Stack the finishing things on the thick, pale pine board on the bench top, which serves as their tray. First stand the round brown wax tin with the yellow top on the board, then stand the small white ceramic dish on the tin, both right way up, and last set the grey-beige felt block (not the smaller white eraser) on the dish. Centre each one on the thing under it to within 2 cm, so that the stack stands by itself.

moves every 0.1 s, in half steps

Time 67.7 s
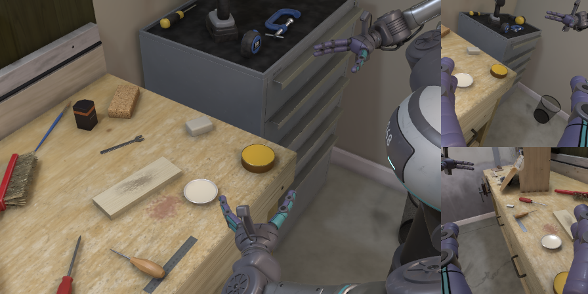C540 R556629471422507438438503579083t500450596i508549597m492549597e632593485 L513632378506507600597477495083t500550596i508451597m492451597e548596311

hold
Rt500498499i500502499m500502499
Rt500491495i500509495m500509495
Rt500483489i500517489m500517489
Rt500480485i500521485m500521485
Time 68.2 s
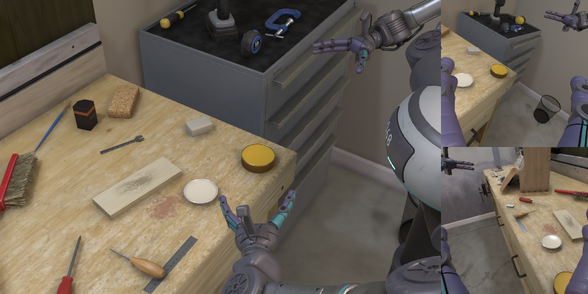C540 R556629471422507438438503579083t500439590i508559591m492559591e632593485 L513632378506507600597477495083t500550596i508451597m492451597e548596311

Rt500484486i500517486m500517486
Rt500491491i500510491m500510491
hold
hold
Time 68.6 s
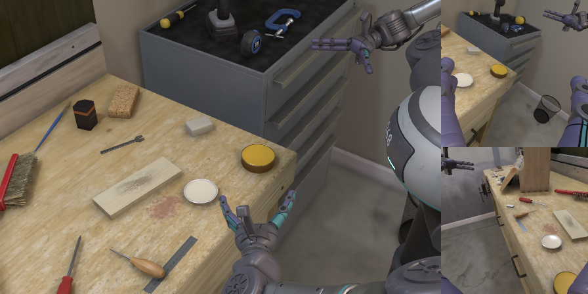C540 R556629471422507438438503579083t500427579i508572580m492572580e632593485 L513632378506507600597477495083t500550596i508451597m492451597e548596311

hold
R497500501
R491502504501504498500
R480508509502508497500
R467512512501514494500
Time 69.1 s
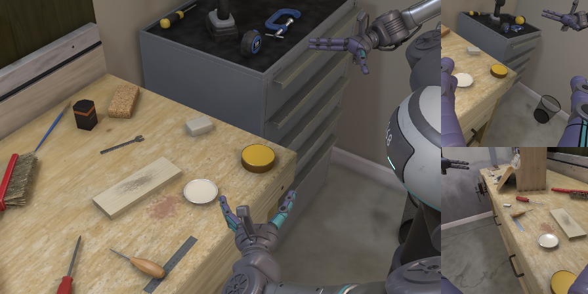C540 R553630472420509441441503581083t500427578i508573580m492573580e631594486 L513632378506507600597477495083t500550596i508451597m492451597e548596311

R455516517504518490500
R446520519504522486500
R440524522503526483500
R437528522505530480500
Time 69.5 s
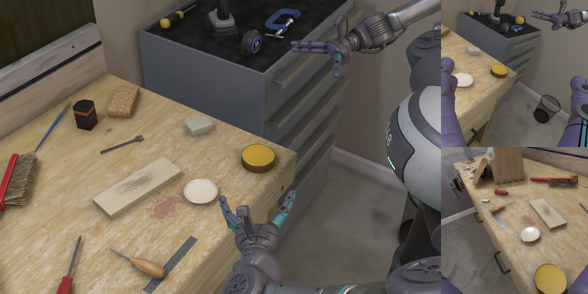C540 R542635476413518455456507589083t500427578i508573580m492573580e627598492 L513632378506507600597476495083t500550596i508451597m492451597e548596311

R437530522505530477500
R440530517505530473500
R446530511505528468500
R455528505507526466500e451528526
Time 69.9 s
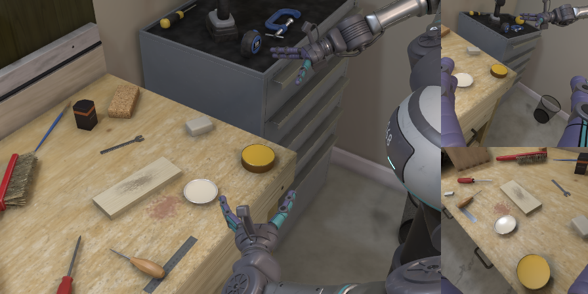C540 R528642481411538476478510597083t500427578i508573580m492573580e617605499 L513632378506507600597477495083t500550596i508451597m492451597e548596311

R464528501507524466500e453532523
R474524496508520465500e451524519
R483520494509518466500e448518515
R491516492510514469500e453516511
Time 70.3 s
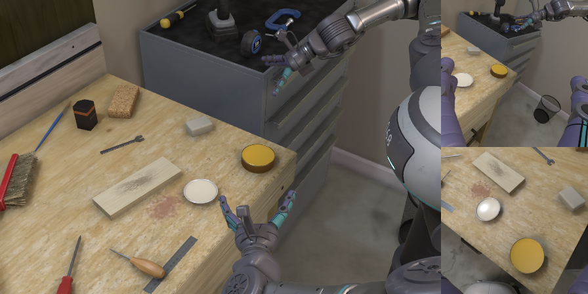C540 R522647480421561492496508600083t500427578i508573580m492573580e606611503 L513632378506507600597476495083t500550596i508451597m492451597e548596311

R498512492508510472500
R501508491507508476500
R501504494509506482500
R502502497506504487500
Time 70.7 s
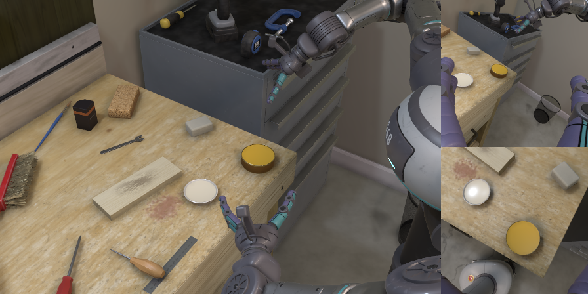C540 R522650478433575501504501600083t500427578i508573580m492573580e599613505 L513632378506507600597476495083t500550596i508451597m492451597e548596311

R502500497502502492500
hold
hold
hold
R502504501e503506499 L500504500e500506500
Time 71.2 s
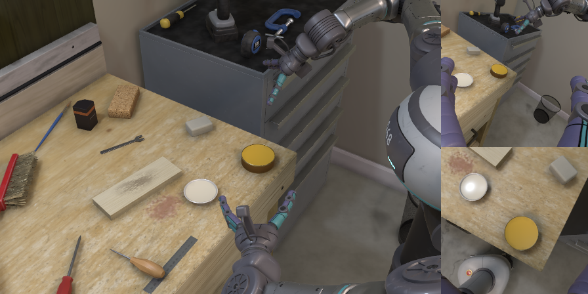C540 R522650478436577503504500600083t500427578i508573580m492573580e597613505 L513632378506507600597476495083t500550596i508451597m492451597e548596311

R502514501e503516499 L500514500e500516500
R500528500e500528500 L500526500e500528500
R500540500e500536500 L500538500e500538500
R500548500e500542500 L500550500e497546501
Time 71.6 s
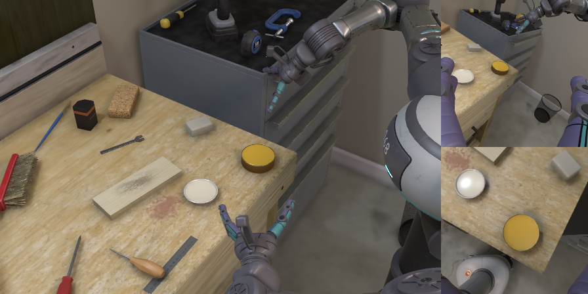C540 R522656478436577503504500600083t500427578i508573580m492573580e597618505 L512638378506507600597476495083t500550596i508451597m492451597e548602311

R500546500e500542500 L500548500e497544501
R500540500e500540500 L500540500e500540500
R500542500e500540500 L502540501e500540500
R500538500e500540500 L503538499e500538500
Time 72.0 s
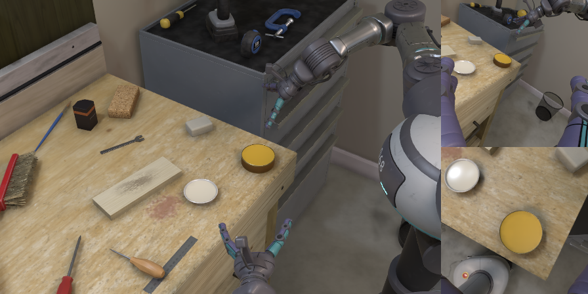C540 R522666478436577503504500600083t500427578i508573580m492573580e597628505 L513648378506507600597476495083t500550596i508451597m492451597e547612312

R500536500e500538500 L501536498e500538500
R501538498e500538500 L500538500e500538500
R501538498e500538500 L500538500e500538500
R500536500e500538500 L500538500e500538500
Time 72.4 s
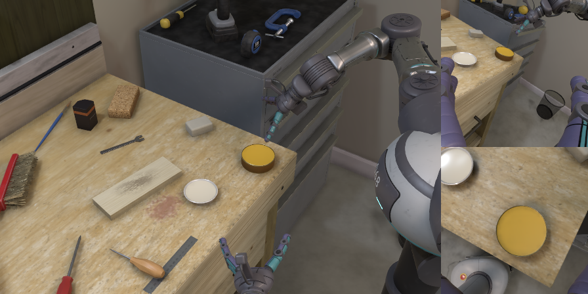C540 R522675478436577503504500600083t500427578i508573580m492573580e597636505 L513657378506507600597476495083t500550596i508451597m492451597e547620312

R500536500e502538501 L500536500e500538500
R500536500e500538500 L500536500e500538500
R500536500e502538501 L500534500e500536500
R500528500e503536499 L500526500e503532499
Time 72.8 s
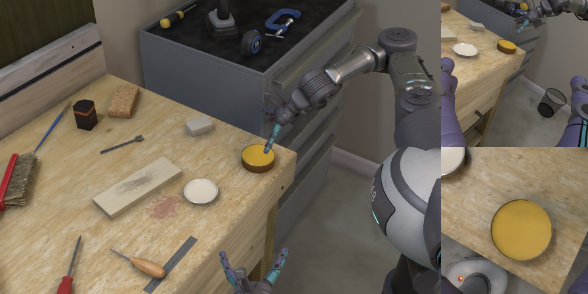C540 R522683478436577503504500600083t500427578i508573580m492573580e597645505 L513665378506507600597476495083t500550596i508451597m492451597e547629312

R500512500e503524499 L500514500e506520499
hold
hold
hold
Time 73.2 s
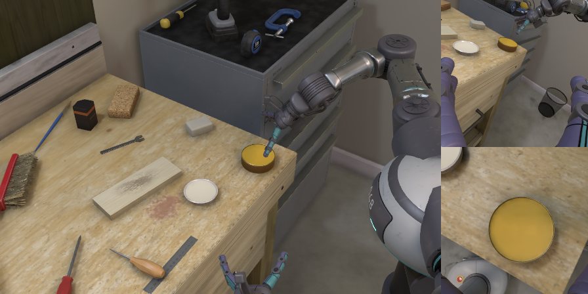C540 R522684478436577503504500600083t500427578i508573580m492573580e597648505 L513667378506507600597477495083t500550596i508451597m492451597e548631311

hold
R500504500
R501518503t500504503i500497503m500497503
R499534506t500507506i500493506m500493506
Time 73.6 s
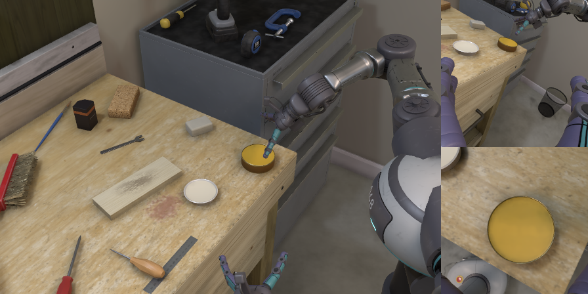C540 R522686478436577503504500600083t500428579i508572580m492572580e597648505 L512667378506507600597477495083t500550596i508451597m492451597e548631311

R499542506t500509508i500490508m500490508
R499546502t500506504i500492506m500492506
R500544500i500495502m500495502
R500540500t500500499
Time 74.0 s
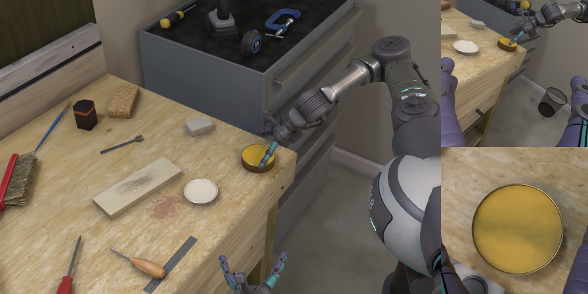C540 R522696479436577503504500600083t500439589i508561591m492561591e596649505 L512667378506507600597476495083t500550596i508451597m492451597e548631311

R500532500t500507504i500495502m500495502
R502522501t500502502i500498501m500498501
R500510500i500499501m500499501
hold
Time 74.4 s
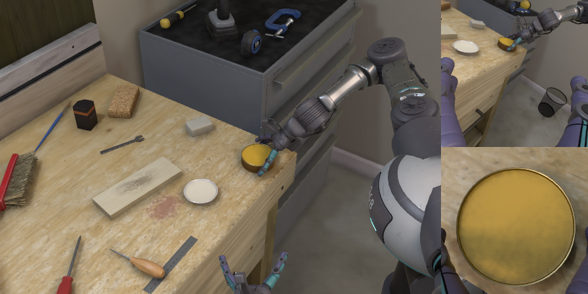C540 R522701479436577503504500600083t500441591i508558592m492558592e594650505 L513667378506507600597477495083t500550596i508451597m492451597e548631311

R500500500
hold
Rt500506503i500497501m500497501
Rt500509505i500494503m500494503
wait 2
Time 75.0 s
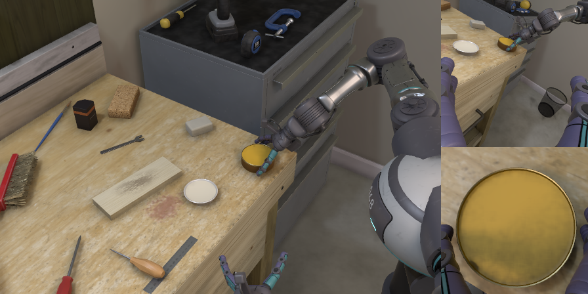C540 R522701479436577503504500600083t500448595i508554594m492554594e594650505 L512667378506507600597476495083t500550596i508451597m492451597e548631311

Rt500503501i500497502m500497502
Rt500503501i500497502m500497502
Rt500502500i500497502m500497502
Rt500502500i500496502m500496502
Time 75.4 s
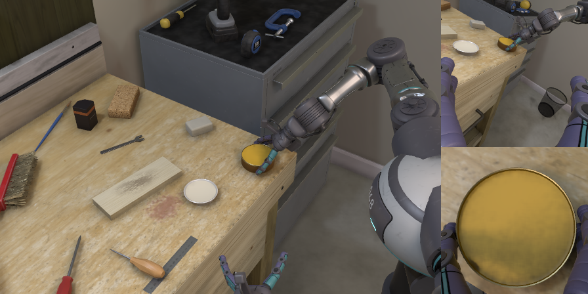C540 R522701479436577503504500600083t500452596i508550596m492550596e594650505 L512667378506507600597476495083t500550596i508451597m492451597e548631311

Ri500496501m500496501
Rt500504500i500496501m500496501
Rt500504500i500495500m500495500
Rt500504500i500496500m500496500
Rt500504500i500496500m500496500
Rt500499500i500501500m500499500
Rt500508503i500493502m500493502
Rt500519503i500485503m500486503
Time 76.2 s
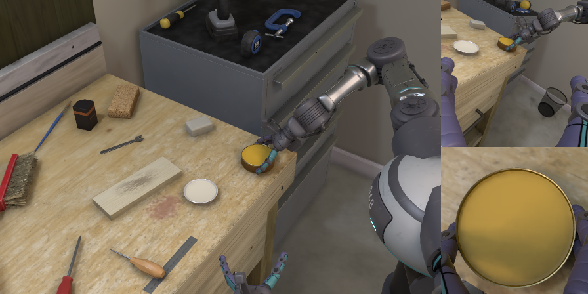C540 R522701479436577503504500600076t500456597i508544597m492543597e594650505 L513667378506507600597476495083t500550596i508451597m492451597e548631311

R500496500t500527501i500479502m500480502
R498484499
R492466498m500480501
R475452492
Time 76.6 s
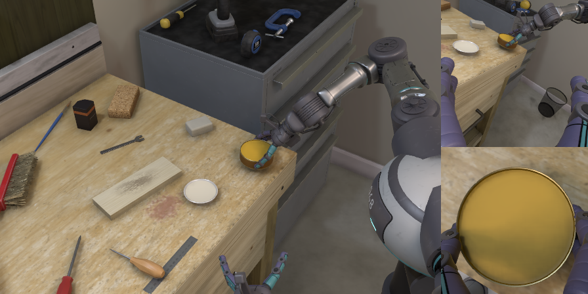C540 R520696479436577503505500600074t500458597i508543597m492543597e594650505 L513667378506507600597477495083t500550596i508451597m492451597e548631311

R456444484
R434450478
R418460473500502500500
R408470470
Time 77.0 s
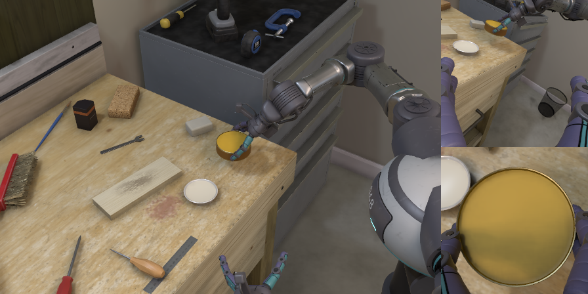C540 R504686474436577503505500600074t500458597i508543597m492543597e581652504 L512667378506507600597476495083t500550596i508451597m492451597e548631311

R407478469499502502500
R407484469501504503500
R407488469
R405492468500502500500e417506444
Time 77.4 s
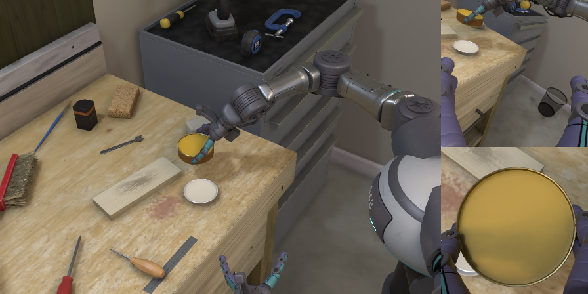C540 R483683467436577505507500600074t500458597i508543597m492543597e560652495 L512667378506507600597477495083t500550596i508451597m492451597e548631311

R407496469e422510436
R412500472
R420504474500502500500
R438506478
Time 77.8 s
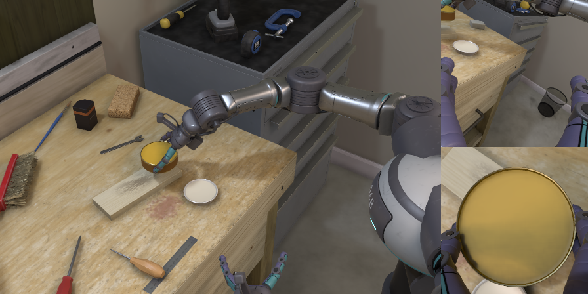C540 R464684460436577505508500600074t500458597i508543597m492543597e544653480 L512667378506507600597476495083t500550596i508451597m492451597e548631311

R457506486
R478504494
R496500500
hold
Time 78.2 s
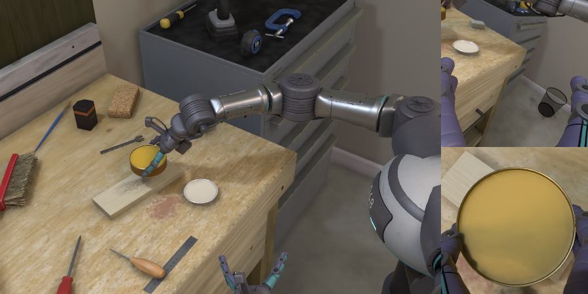C540 R460685459436577505508500600074t500458597i508543597m492543597e540653473 L512667378506507600597476495083t500550596i508451597m492451597e548631311

hold
R489508495t500524500m500479502
R480518490
R478528489
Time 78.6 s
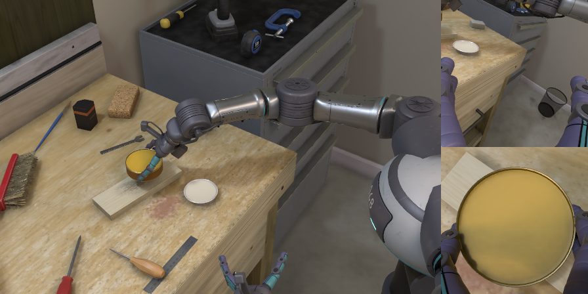C540 R457688458436577505508500600074t500458597i508543597m492543597e539654470 L512667378506507600597476495083t500550596i508451597m492451597e548631311

R480534490
R488534493
R495530497
R500524500
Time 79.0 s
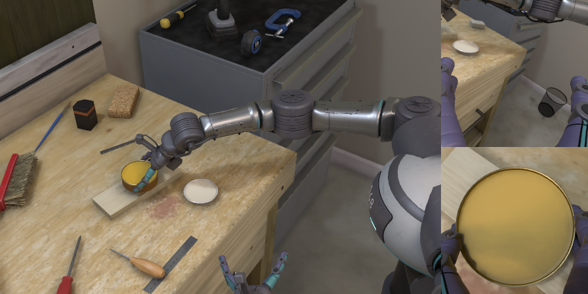C540 R454695456436577505508500600074t500457597i508543597m492542597e537657464 L512667378506507600597476495083t500550596i508451597m492451597e548631311

R500516500
R500506500
hold
hold
R502500501t500518501i500485502m500484502
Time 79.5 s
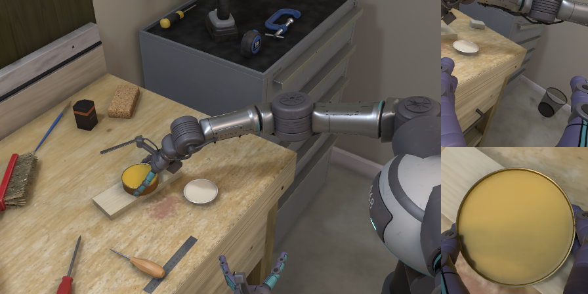C540 R454697456436577505508500600074t500457597i508543597m492542597e536658463 L512667378506507600597476495083t500550596i508451597m492451597e548631311

Rt500506501i500495501m500495501
Rt500499500i500501500m500501500
hold
Ri500501500m500501500
Rt500500501i500501500m500501500
Rt500498500i500503500m500503500
Rt500493499i500507499m500506499
Rt500489496i500510497m500509497
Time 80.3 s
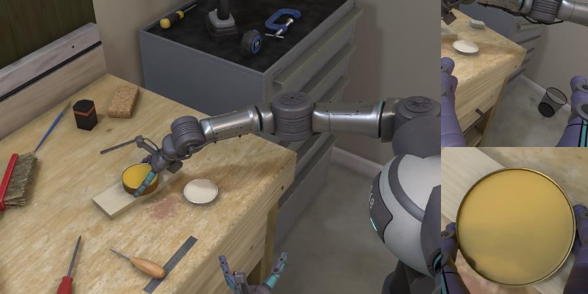C540 R455697456436577505508500600083t500452596i508548597m492547597e537658463 L512667378506507600597476495083t500550596i508451597m492451597e548631311

Rt500492496i500507497
Rt500496498i500503498m500504498
Rt500500499
hold
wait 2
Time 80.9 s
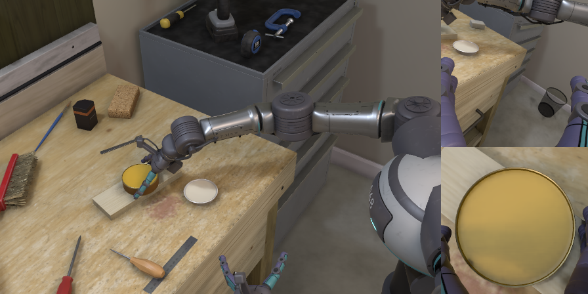C540 R455697457436577505508500600083t500446593i508554594m492554594e537658463 L512667378506507600597476495083t500550596i508451597m492451597e548631311

hold
hold
R503484499
R508466498
R525456497
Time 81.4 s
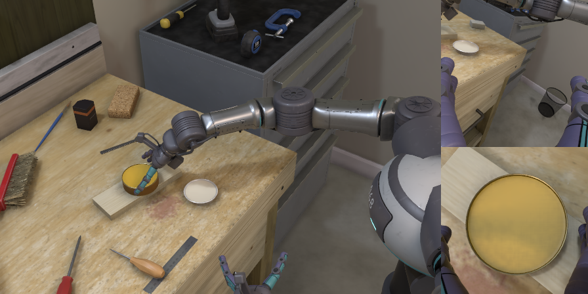C540 R456692456436577505508500600083t500446593i508554594m492554594e537657465 L512667378506507600597476495083t500550596i508451597m492451597e548631311

R548454494499500497500
R569464491500498493500
R584478488501498491500e538494563
R584490488500498493500
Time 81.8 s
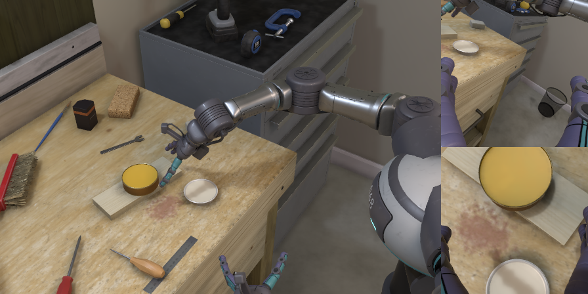C540 R472686454440580505508500600083t500446593i508554594m492554594e544653480 L512667378506507600597476495083t500550596i508451597m492451597e548631311

R576502488500498493500
R558510489499498494500
R540514492
R521512496499500497500
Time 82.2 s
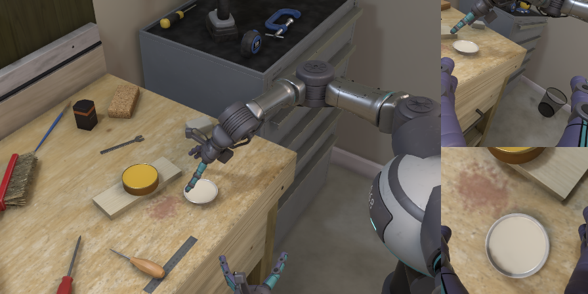C540 R483688452442582504507500600083t500446593i508554594m492554594e550654487 L512667378506507600597476495083t500550596i508451597m492451597e548631311

hold
hold
hold
R513508498
R524520496
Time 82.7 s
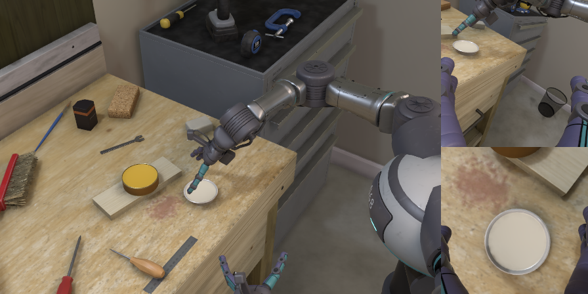C540 R485689452443582504507500600083t500446593i508554594m492554594e551654487 L512667378506507600597476495083t500550596i508451597m492451597e548631311

R523534497
R515544498
R508542498
R503536499
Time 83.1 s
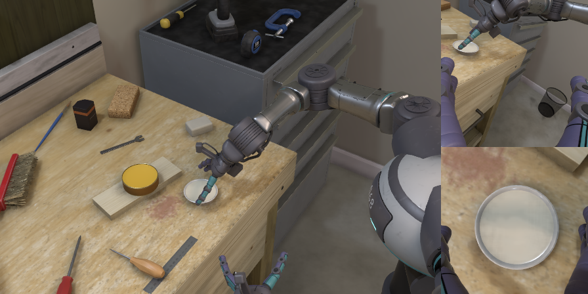C540 R488698452443582504507500600083t500446593i508554594m492554594e552658489 L512667378506507600597476495083t500550596i508451597m492451597e548631311

R500526500
R500518500
hold
hold
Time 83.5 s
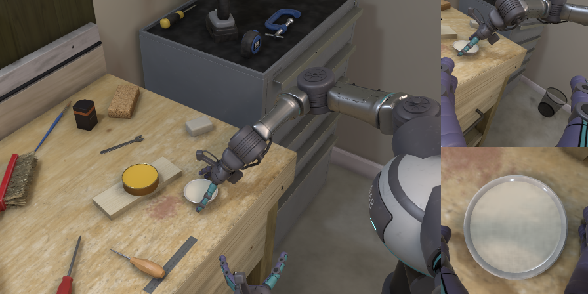C540 R488702452443582504507500600083t500446593i508554594m492554594e552659488 L512667378506507600597476495083t500550596i508451597m492451597e548631311

hold
Rt500503502i500496502m500496502
Rt500504503i500494503m500495503
Rt500504503m500495502
Rt500504502i500495501m500495501
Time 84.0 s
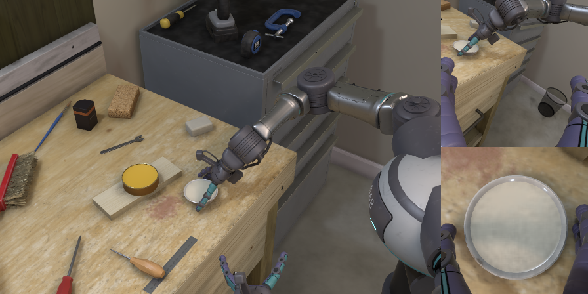C540 R488702452443582504507500600083t500449595i508549597m492549597e552659488 L512667378506507600597476495083t500550596i508451597m492451597e548631311

Rt500504501i500496501m500495501
Ri500495500m500495500
Rt500502500i500495500m500495500
Rt500505500m500496500
Ri500496500m500496500
Rt500504500i500496500m500495500
Rt500503500i500495500
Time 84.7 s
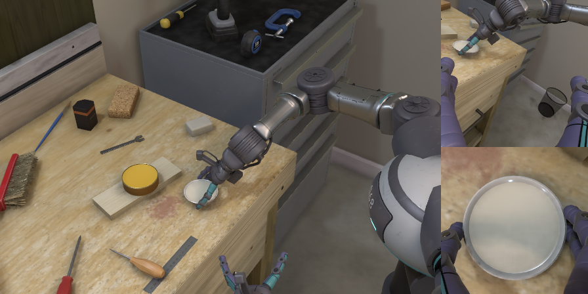C540 R488702452443582504507500600072t500456596i508540597m492539597e552659488 L512667378506507600597476495083t500550596i508451597m492451597e548631311

Rt500499500i500501500m500496500
Ri500501500m500495500
Rt500503500i500498500m500499500
Rt500509502i500493501m500497501
Rt500514502i500490501m500494501
R500492500t500514502i500490501m500490501
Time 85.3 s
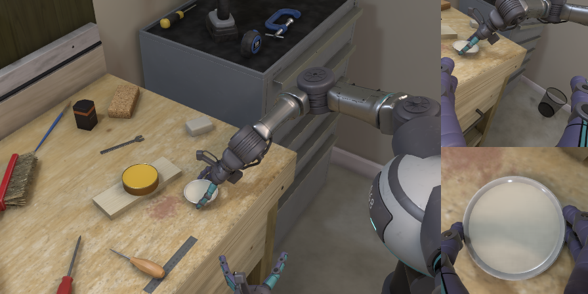C540 R488702452443582504507500600070t500458596i508540597m492538597e552659488 L512667378506507600597476495083t500550596i508451597m492451597e548631311

R500476500i500488501m500489500e502496504
R493454500e499488502
R482434503e492474498
R461430506t500513501i500489501e481470486
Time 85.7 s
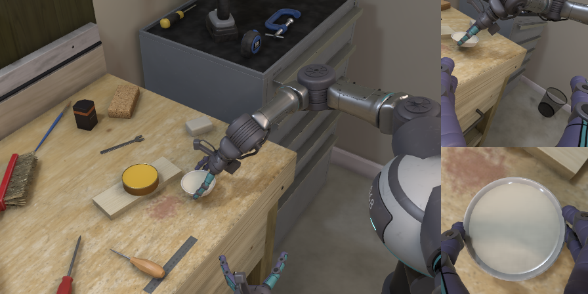C540 R486693452443582504507500600069t500458596i508540597m492537597e552656488 L512667378506507600597477495083t500550596i508451597m492451597e548631311

R436440508e468476468
R421456510500502500500
R417476513
R427492512
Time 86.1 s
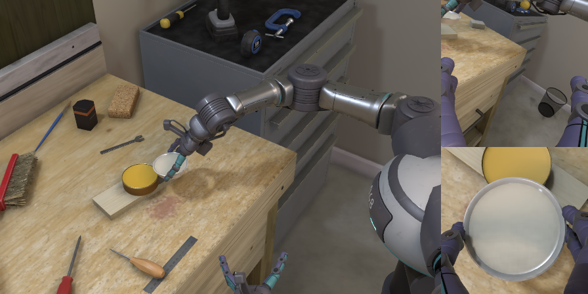C540 R470683454443582504508500600069t500458596i508540597m492537597e543652479 L512667378506507600597476495083t500550596i508451597m492451597e548631311

R445504509
R468506506
R488504504
hold
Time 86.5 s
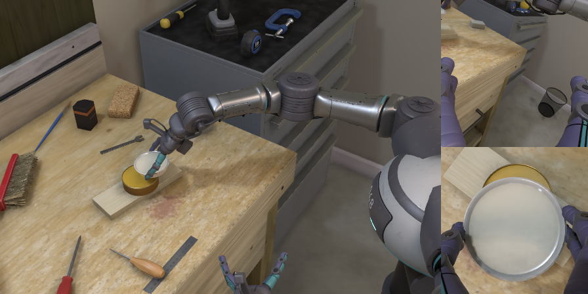C540 R462684456443582504508500600069t500458596i508540597m492537597e539651471 L512667378506507600597476495083t500550596i508451597m492451597e548631311

hold
hold
R485504502
R469512504
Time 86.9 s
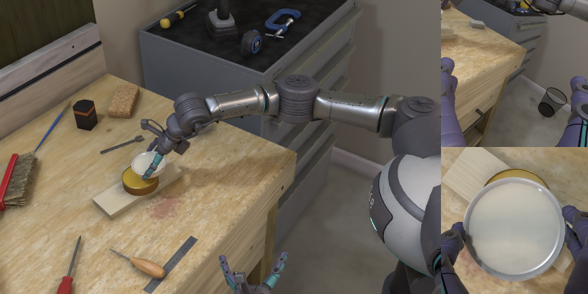C540 R459685456443582504508500600069t500458596i508540597m492537597e538652469 L513667378506507600597477495083t500550596i508451597m492451597e548631311

R470520503
R477524503
R487520502
R496516502
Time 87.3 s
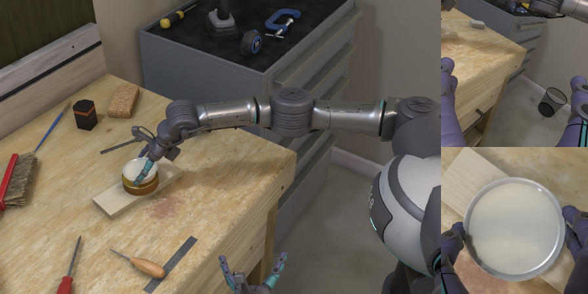C540 R455690457443582504508500600069t500458596i508540597m492537597e535653460 L512667378506507600597476495083t500550596i508451597m492451597e548631311

R499510502
R500502500
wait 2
Rt500510501i500492501m500493501
Rt500503500i500497500m500498500
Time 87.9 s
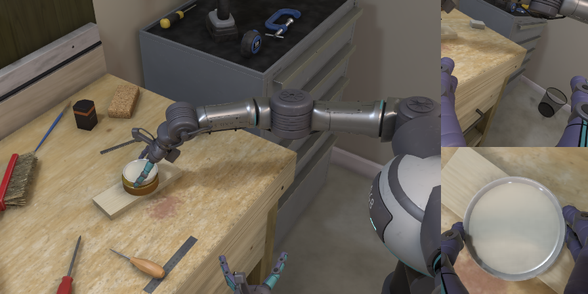C540 R455691457443582504508500600069t500458596i508540597m492537597e535654459 L512667378506507600597476495083t500550596i508451597m492451597e548631311

Rt500499500i500501500m500501500
hold
Ri500501500m500501500
Rt500499500i500501500m500501500
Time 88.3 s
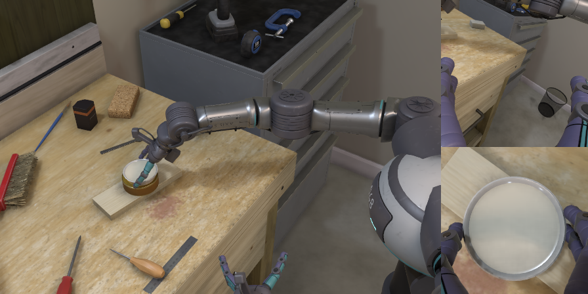C540 R455691457443582504508500600073t500456596i508541597m492539597e535654459 L512667378506507600597476495083t500550596i508451597m492451597e548631311

Rt500497500i500503500m500503500
Rt500494500i500506500m500509500
Rt500492499i500509499m500512499
Rt500495499
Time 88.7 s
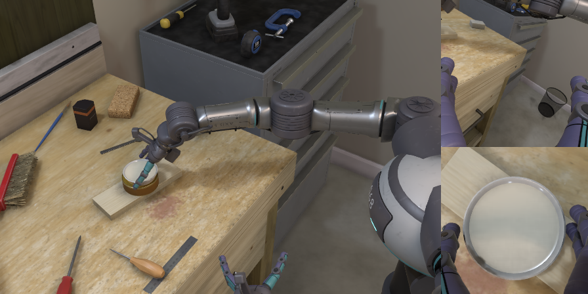C540 R455691457443582504508500600083t500450596i508547596m492547597e535654459 L512667378506507600597476495083t500550596i508451597m492451597e548631311

hold
hold
hold
hold
R505484508
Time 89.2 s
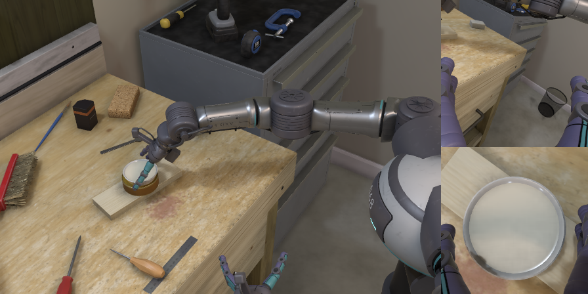C540 R455690457443582504508500600083t500448595i508551595m492552596e535654459 L512667378506507600597476495083t500550596i508451597m492451597e548631311

R510468518500504500500
R524466538502512501500
R534472556502522504500
R537482562501530503500
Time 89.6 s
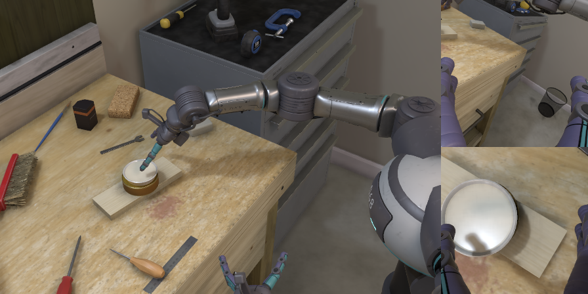C540 R461684467443581512520500598083t500448595i508551595m492552596e539651471 L512667378506507600597476495083t500550596i508451597m492451597e548631311

R533490560501534503500
R531494557503536502500
R530498554503536502500e518504528
R530500551502536504500e518506525
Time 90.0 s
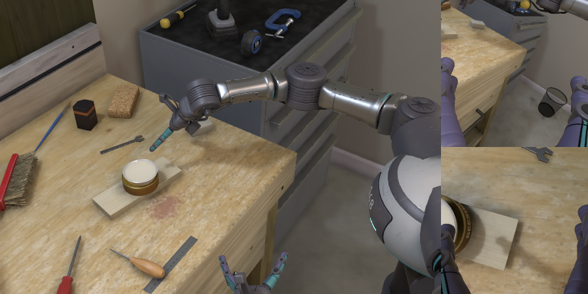C540 R468683479447580529546499589083t500448595i508551595m492552596e544651479 L512667378506507600597476495083t500550596i508451597m492451597e548631311

R529502548502536504500e515502521
R527502547502536504500e511500516
R528504550502534504500e511502516
R530504551501534503500e514506516
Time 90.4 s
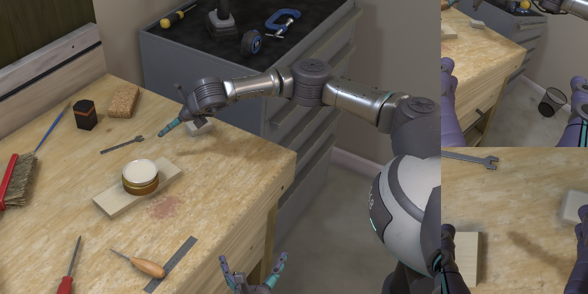C540 R474683491454577544568499573083t500448595i508551595m492552596e547651484 L512667378506507600597476495083t500550596i508451597m492451597e548631311

R529506553501536503500
R531510557503536502500
R533512558503534502500
R530514551501526503500
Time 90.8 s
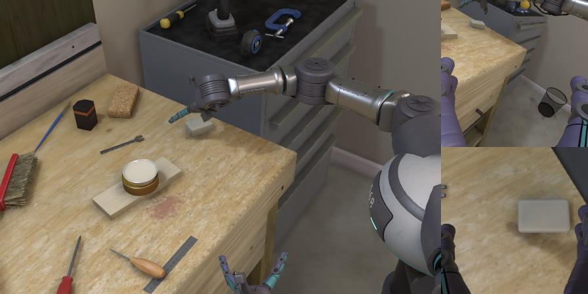C540 R481686503466576556585500552083t500448595i508551595m492552596e550652487 L512667378506507600597476495083t500550596i508451597m492451597e547631312

R523514540502518501500
R512508522502510501500
hold
R500500500
hold
R502502501
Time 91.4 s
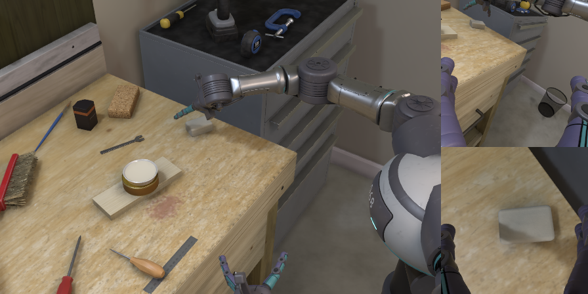C540 R483687507469575558588500547083t500448595i508551595m492552596e552653488 L512667378506507600597476495083t500550596i508451597m492451597e548631312

R506510509
R509522515
R509536512500498500500
R507542507
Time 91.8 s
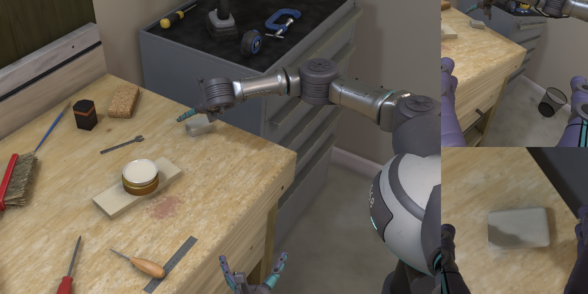C540 R485692510469575558588500548083t500448595i508551595m492552596e553655490 L512667378506507600597476495083t500550596i508451597m492451597e548631312

R502540504500498500500
R502534501
R501526498
R500516500
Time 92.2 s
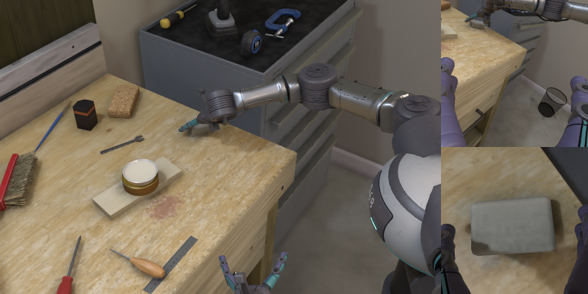C540 R485700510468575558588500548083t500448595i508551595m492552596e553658489 L512667378506507600597476495083t500550596i508451597m492451597e548631312

R500508500
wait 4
Rt500504501m500498501
Rt500508501i500496501m500494501
hold
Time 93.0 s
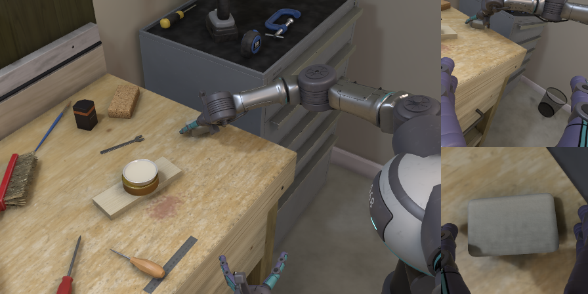C540 R485701510468575558587500548083t500451596i508551596m492550596e553658489 L512667378506507600597476495083t500550596i508451597m492451597e548631312

Rt500506500
Rt500504500i500495501m500495500
Rt500503500i500494500m500495500
Rt500503500i500494500m500495500
Ri500495500m500495500
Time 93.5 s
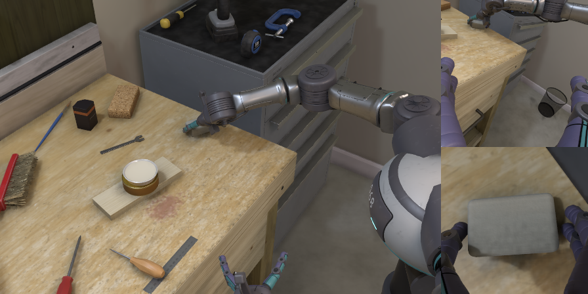C540 R485701510468575558588500548070t500460596i508541597m492540597e553658489 L512667378506507600597476495083t500550596i508451597m492451597e548631312

Rt500502500i500495500m500495500
Rt500502500i500495500m500495500
Rt500502500i500495500m500495500
Rt500503500i500495500m500495500
Rt500503500i500495500m500495500
Rt500503500i500495500m500495500
Rt500498500i500495500m500500501
Rt500502500i500498500m500498500
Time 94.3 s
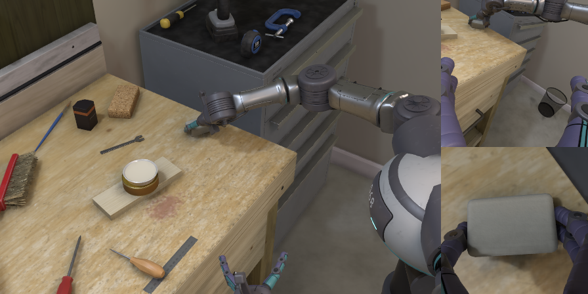C540 R485701510468575558588500548060t500462596i508533597m492533597e553658489 L512667378506507600597476495083t500550596i508451597m492451597e548631312

R500496500t500506501i500498500m500497500
R498482499m500496500
R498464496500498500500t500507500i500496500m500495500
R493444484500490500500t500505500
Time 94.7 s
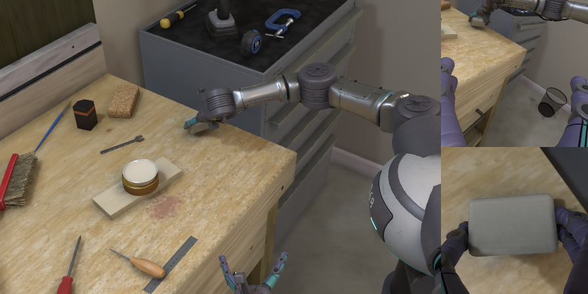C540 R485697510468575557587500549059t500463596i508533596m492533597e553656489 L512667378506507600597476495083t500550596i508451597m492451597e548631312

R486432470500480500500i500495500
R478438459500472500500
R473450448500466500500
R471464444500464500500
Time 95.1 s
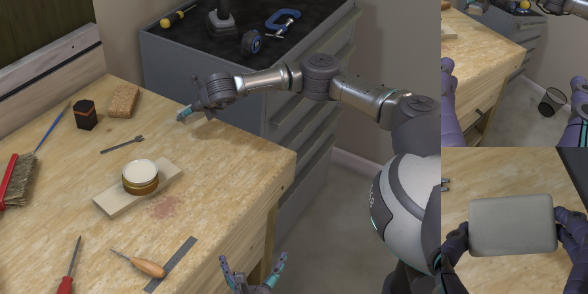C540 R480684501457575550576500565058t500463596i508533596m492533597e553651490 L512667378506507600597476495083t500550596i508451597m492451597e548631312

R471474444500464500500e487496490
R470480446500464500500e488500488
R470484446500464500500e487496487
R471488444500464500500e486498484
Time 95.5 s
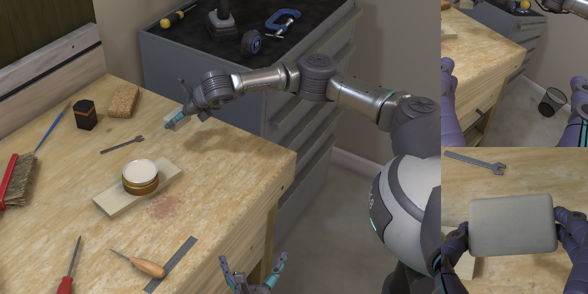C540 R473679488445575536555500584058t500463596i508533596m492532597e550650487 L512667378506507600597477495083t500550596i508451597m492451597e548631311

R471490444500464500500
R469494443498464499500
R466496441499464502500
R464498436499464502500
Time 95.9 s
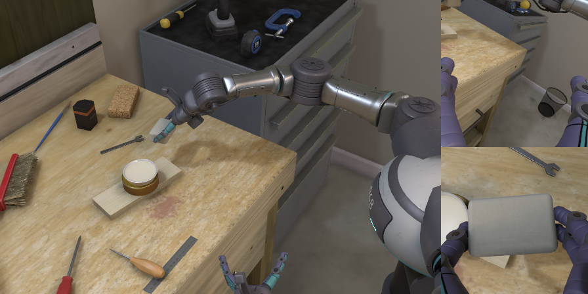C540 R466678475437575519529500596058t500463596i508533596m492532597e546650482 L512667378506507600597477495083t500550596i508451597m492451597e548631311

R464502436500466500500
R470506446500474500500
R480508460500484500500
R490504478500492500500
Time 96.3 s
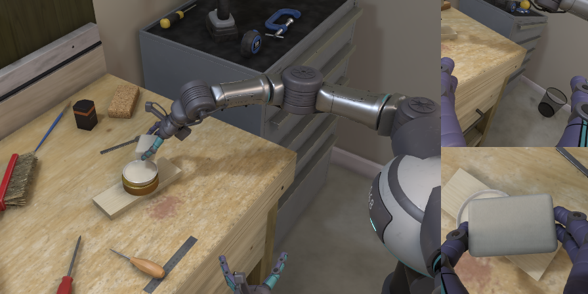C540 R459679463435575506510500600058t500463596i508533596m492532597e541650475 L512667378506507600597476495083t500550596i508451597m492451597e548631311

hold
hold
hold
hold
R493506489
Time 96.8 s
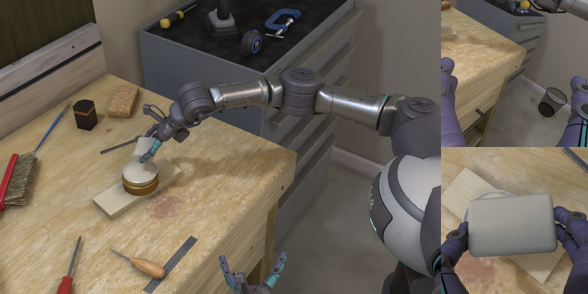C540 R459679462435575505508500600058t500463596i508533596m492532597e540650474 L512667378506507600597476495083t500550596i508451597m492451597e548631311

R486514477
R485522474
R489526479
R495522490
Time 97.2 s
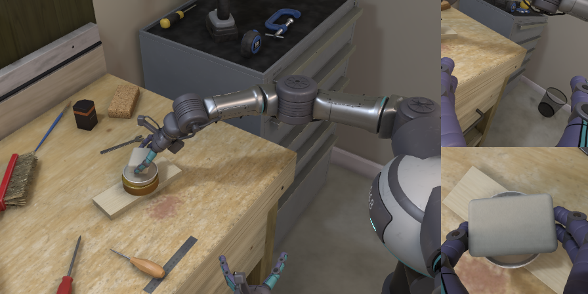C540 R456684457435575506508500600058t500463596i508533596m492532597e538652468 L512667378506507600597476495083t500550596i508451597m492451597e548631311

R499516497
R501510498
hold
hold
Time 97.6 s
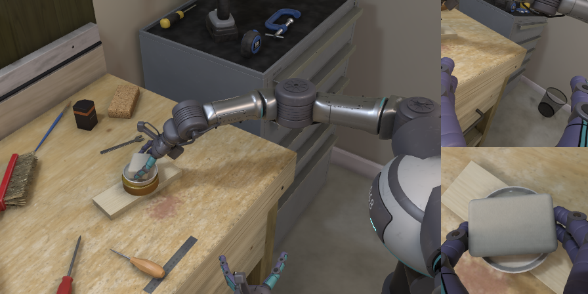C540 R455686457435575506508500600058t500463596i508533596m492532597e537653468 L512667378506507600597476495083t500550596i508451597m492451597e548631311

R500498500
hold
Rt500504500i500497500m500496500
Rt500501500i500499500m500499500
Rt500499500i500501500m500501500
hold
Rt500499500i500501500m500501500
Rt500499500i500501500m500501500
Rt500497500i500503500m500503500
Rt500494500i500508500m500507500
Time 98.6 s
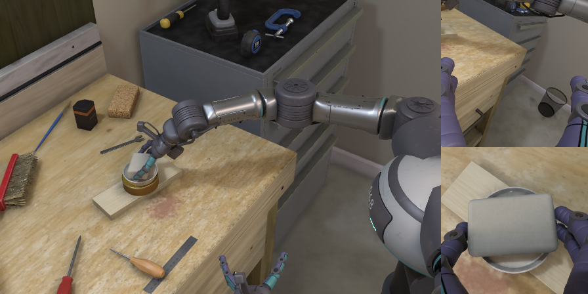C540 R455686457435575505508500600062t500461596i508535596m492535597e537653468 L512667378506507600597476495083t500550596i508451597m492451597e548631311

Rt500492500i500510500m500510500
Rt500495500
Rt500498500
Rt500501500
hold
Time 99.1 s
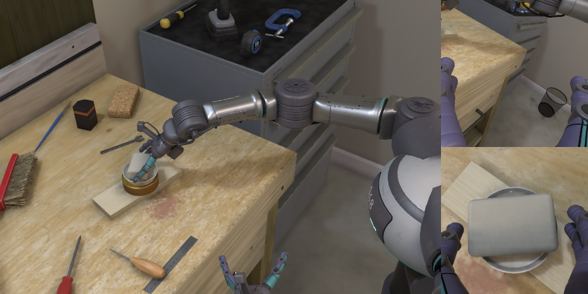C540 R455686457435575506508500600078t500455596i508544597m492544597e537653468 L512667378506507600597476495083t500550596i508451597m492451597e548631311

hold
R500496500
R500482500
R503466499
R509446501
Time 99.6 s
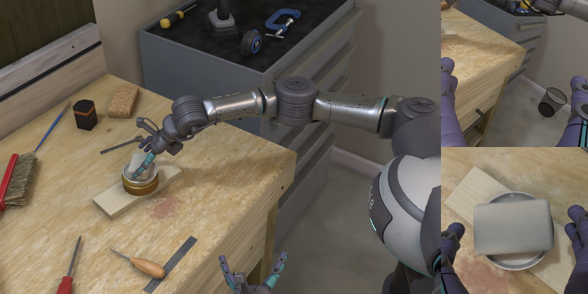C540 R455682457435575505508500600078t500455596i508544597m492544597e537651468 L512667378506507600597476495083t500550596i508451597m492451597e548631311

R517430499
R534428498
R549436497e522476544
R549454497e523486540
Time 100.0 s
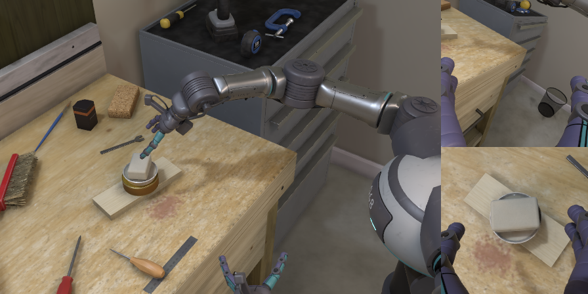C540 R462667456435575506508500600078t500455596i508544597m492544597e541645475 L512667378506507600597476495083t500550596i508451597m492451597e548631311

R540472496e520490529
R523486497e511498513
hold
hold
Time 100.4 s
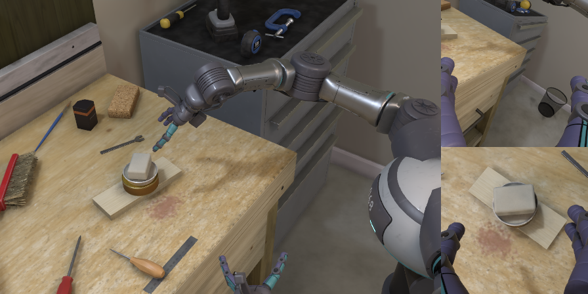C540 R468664456435575506509500600078t500455596i508544597m492544597e544644479 L512667378506507600597476495083t500550596i508451597m492451597e548632311

hold
hold
hold
hold
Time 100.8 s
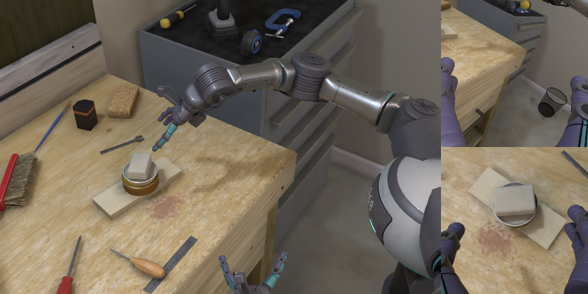C540 R468664456435575505508500600078t500455596i508544597m492544597e544644479 L512667378506507600597476495083t500550596i508451597m492451597e548632311

hold
hold
hold
hold
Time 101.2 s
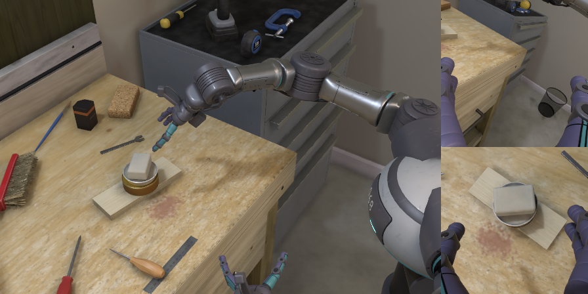C540 R468664456435575505508500600078t500455596i508544597m492544597e544644479 L512667378506507600597476495083t500550596i508451597m492451597e548632311

done
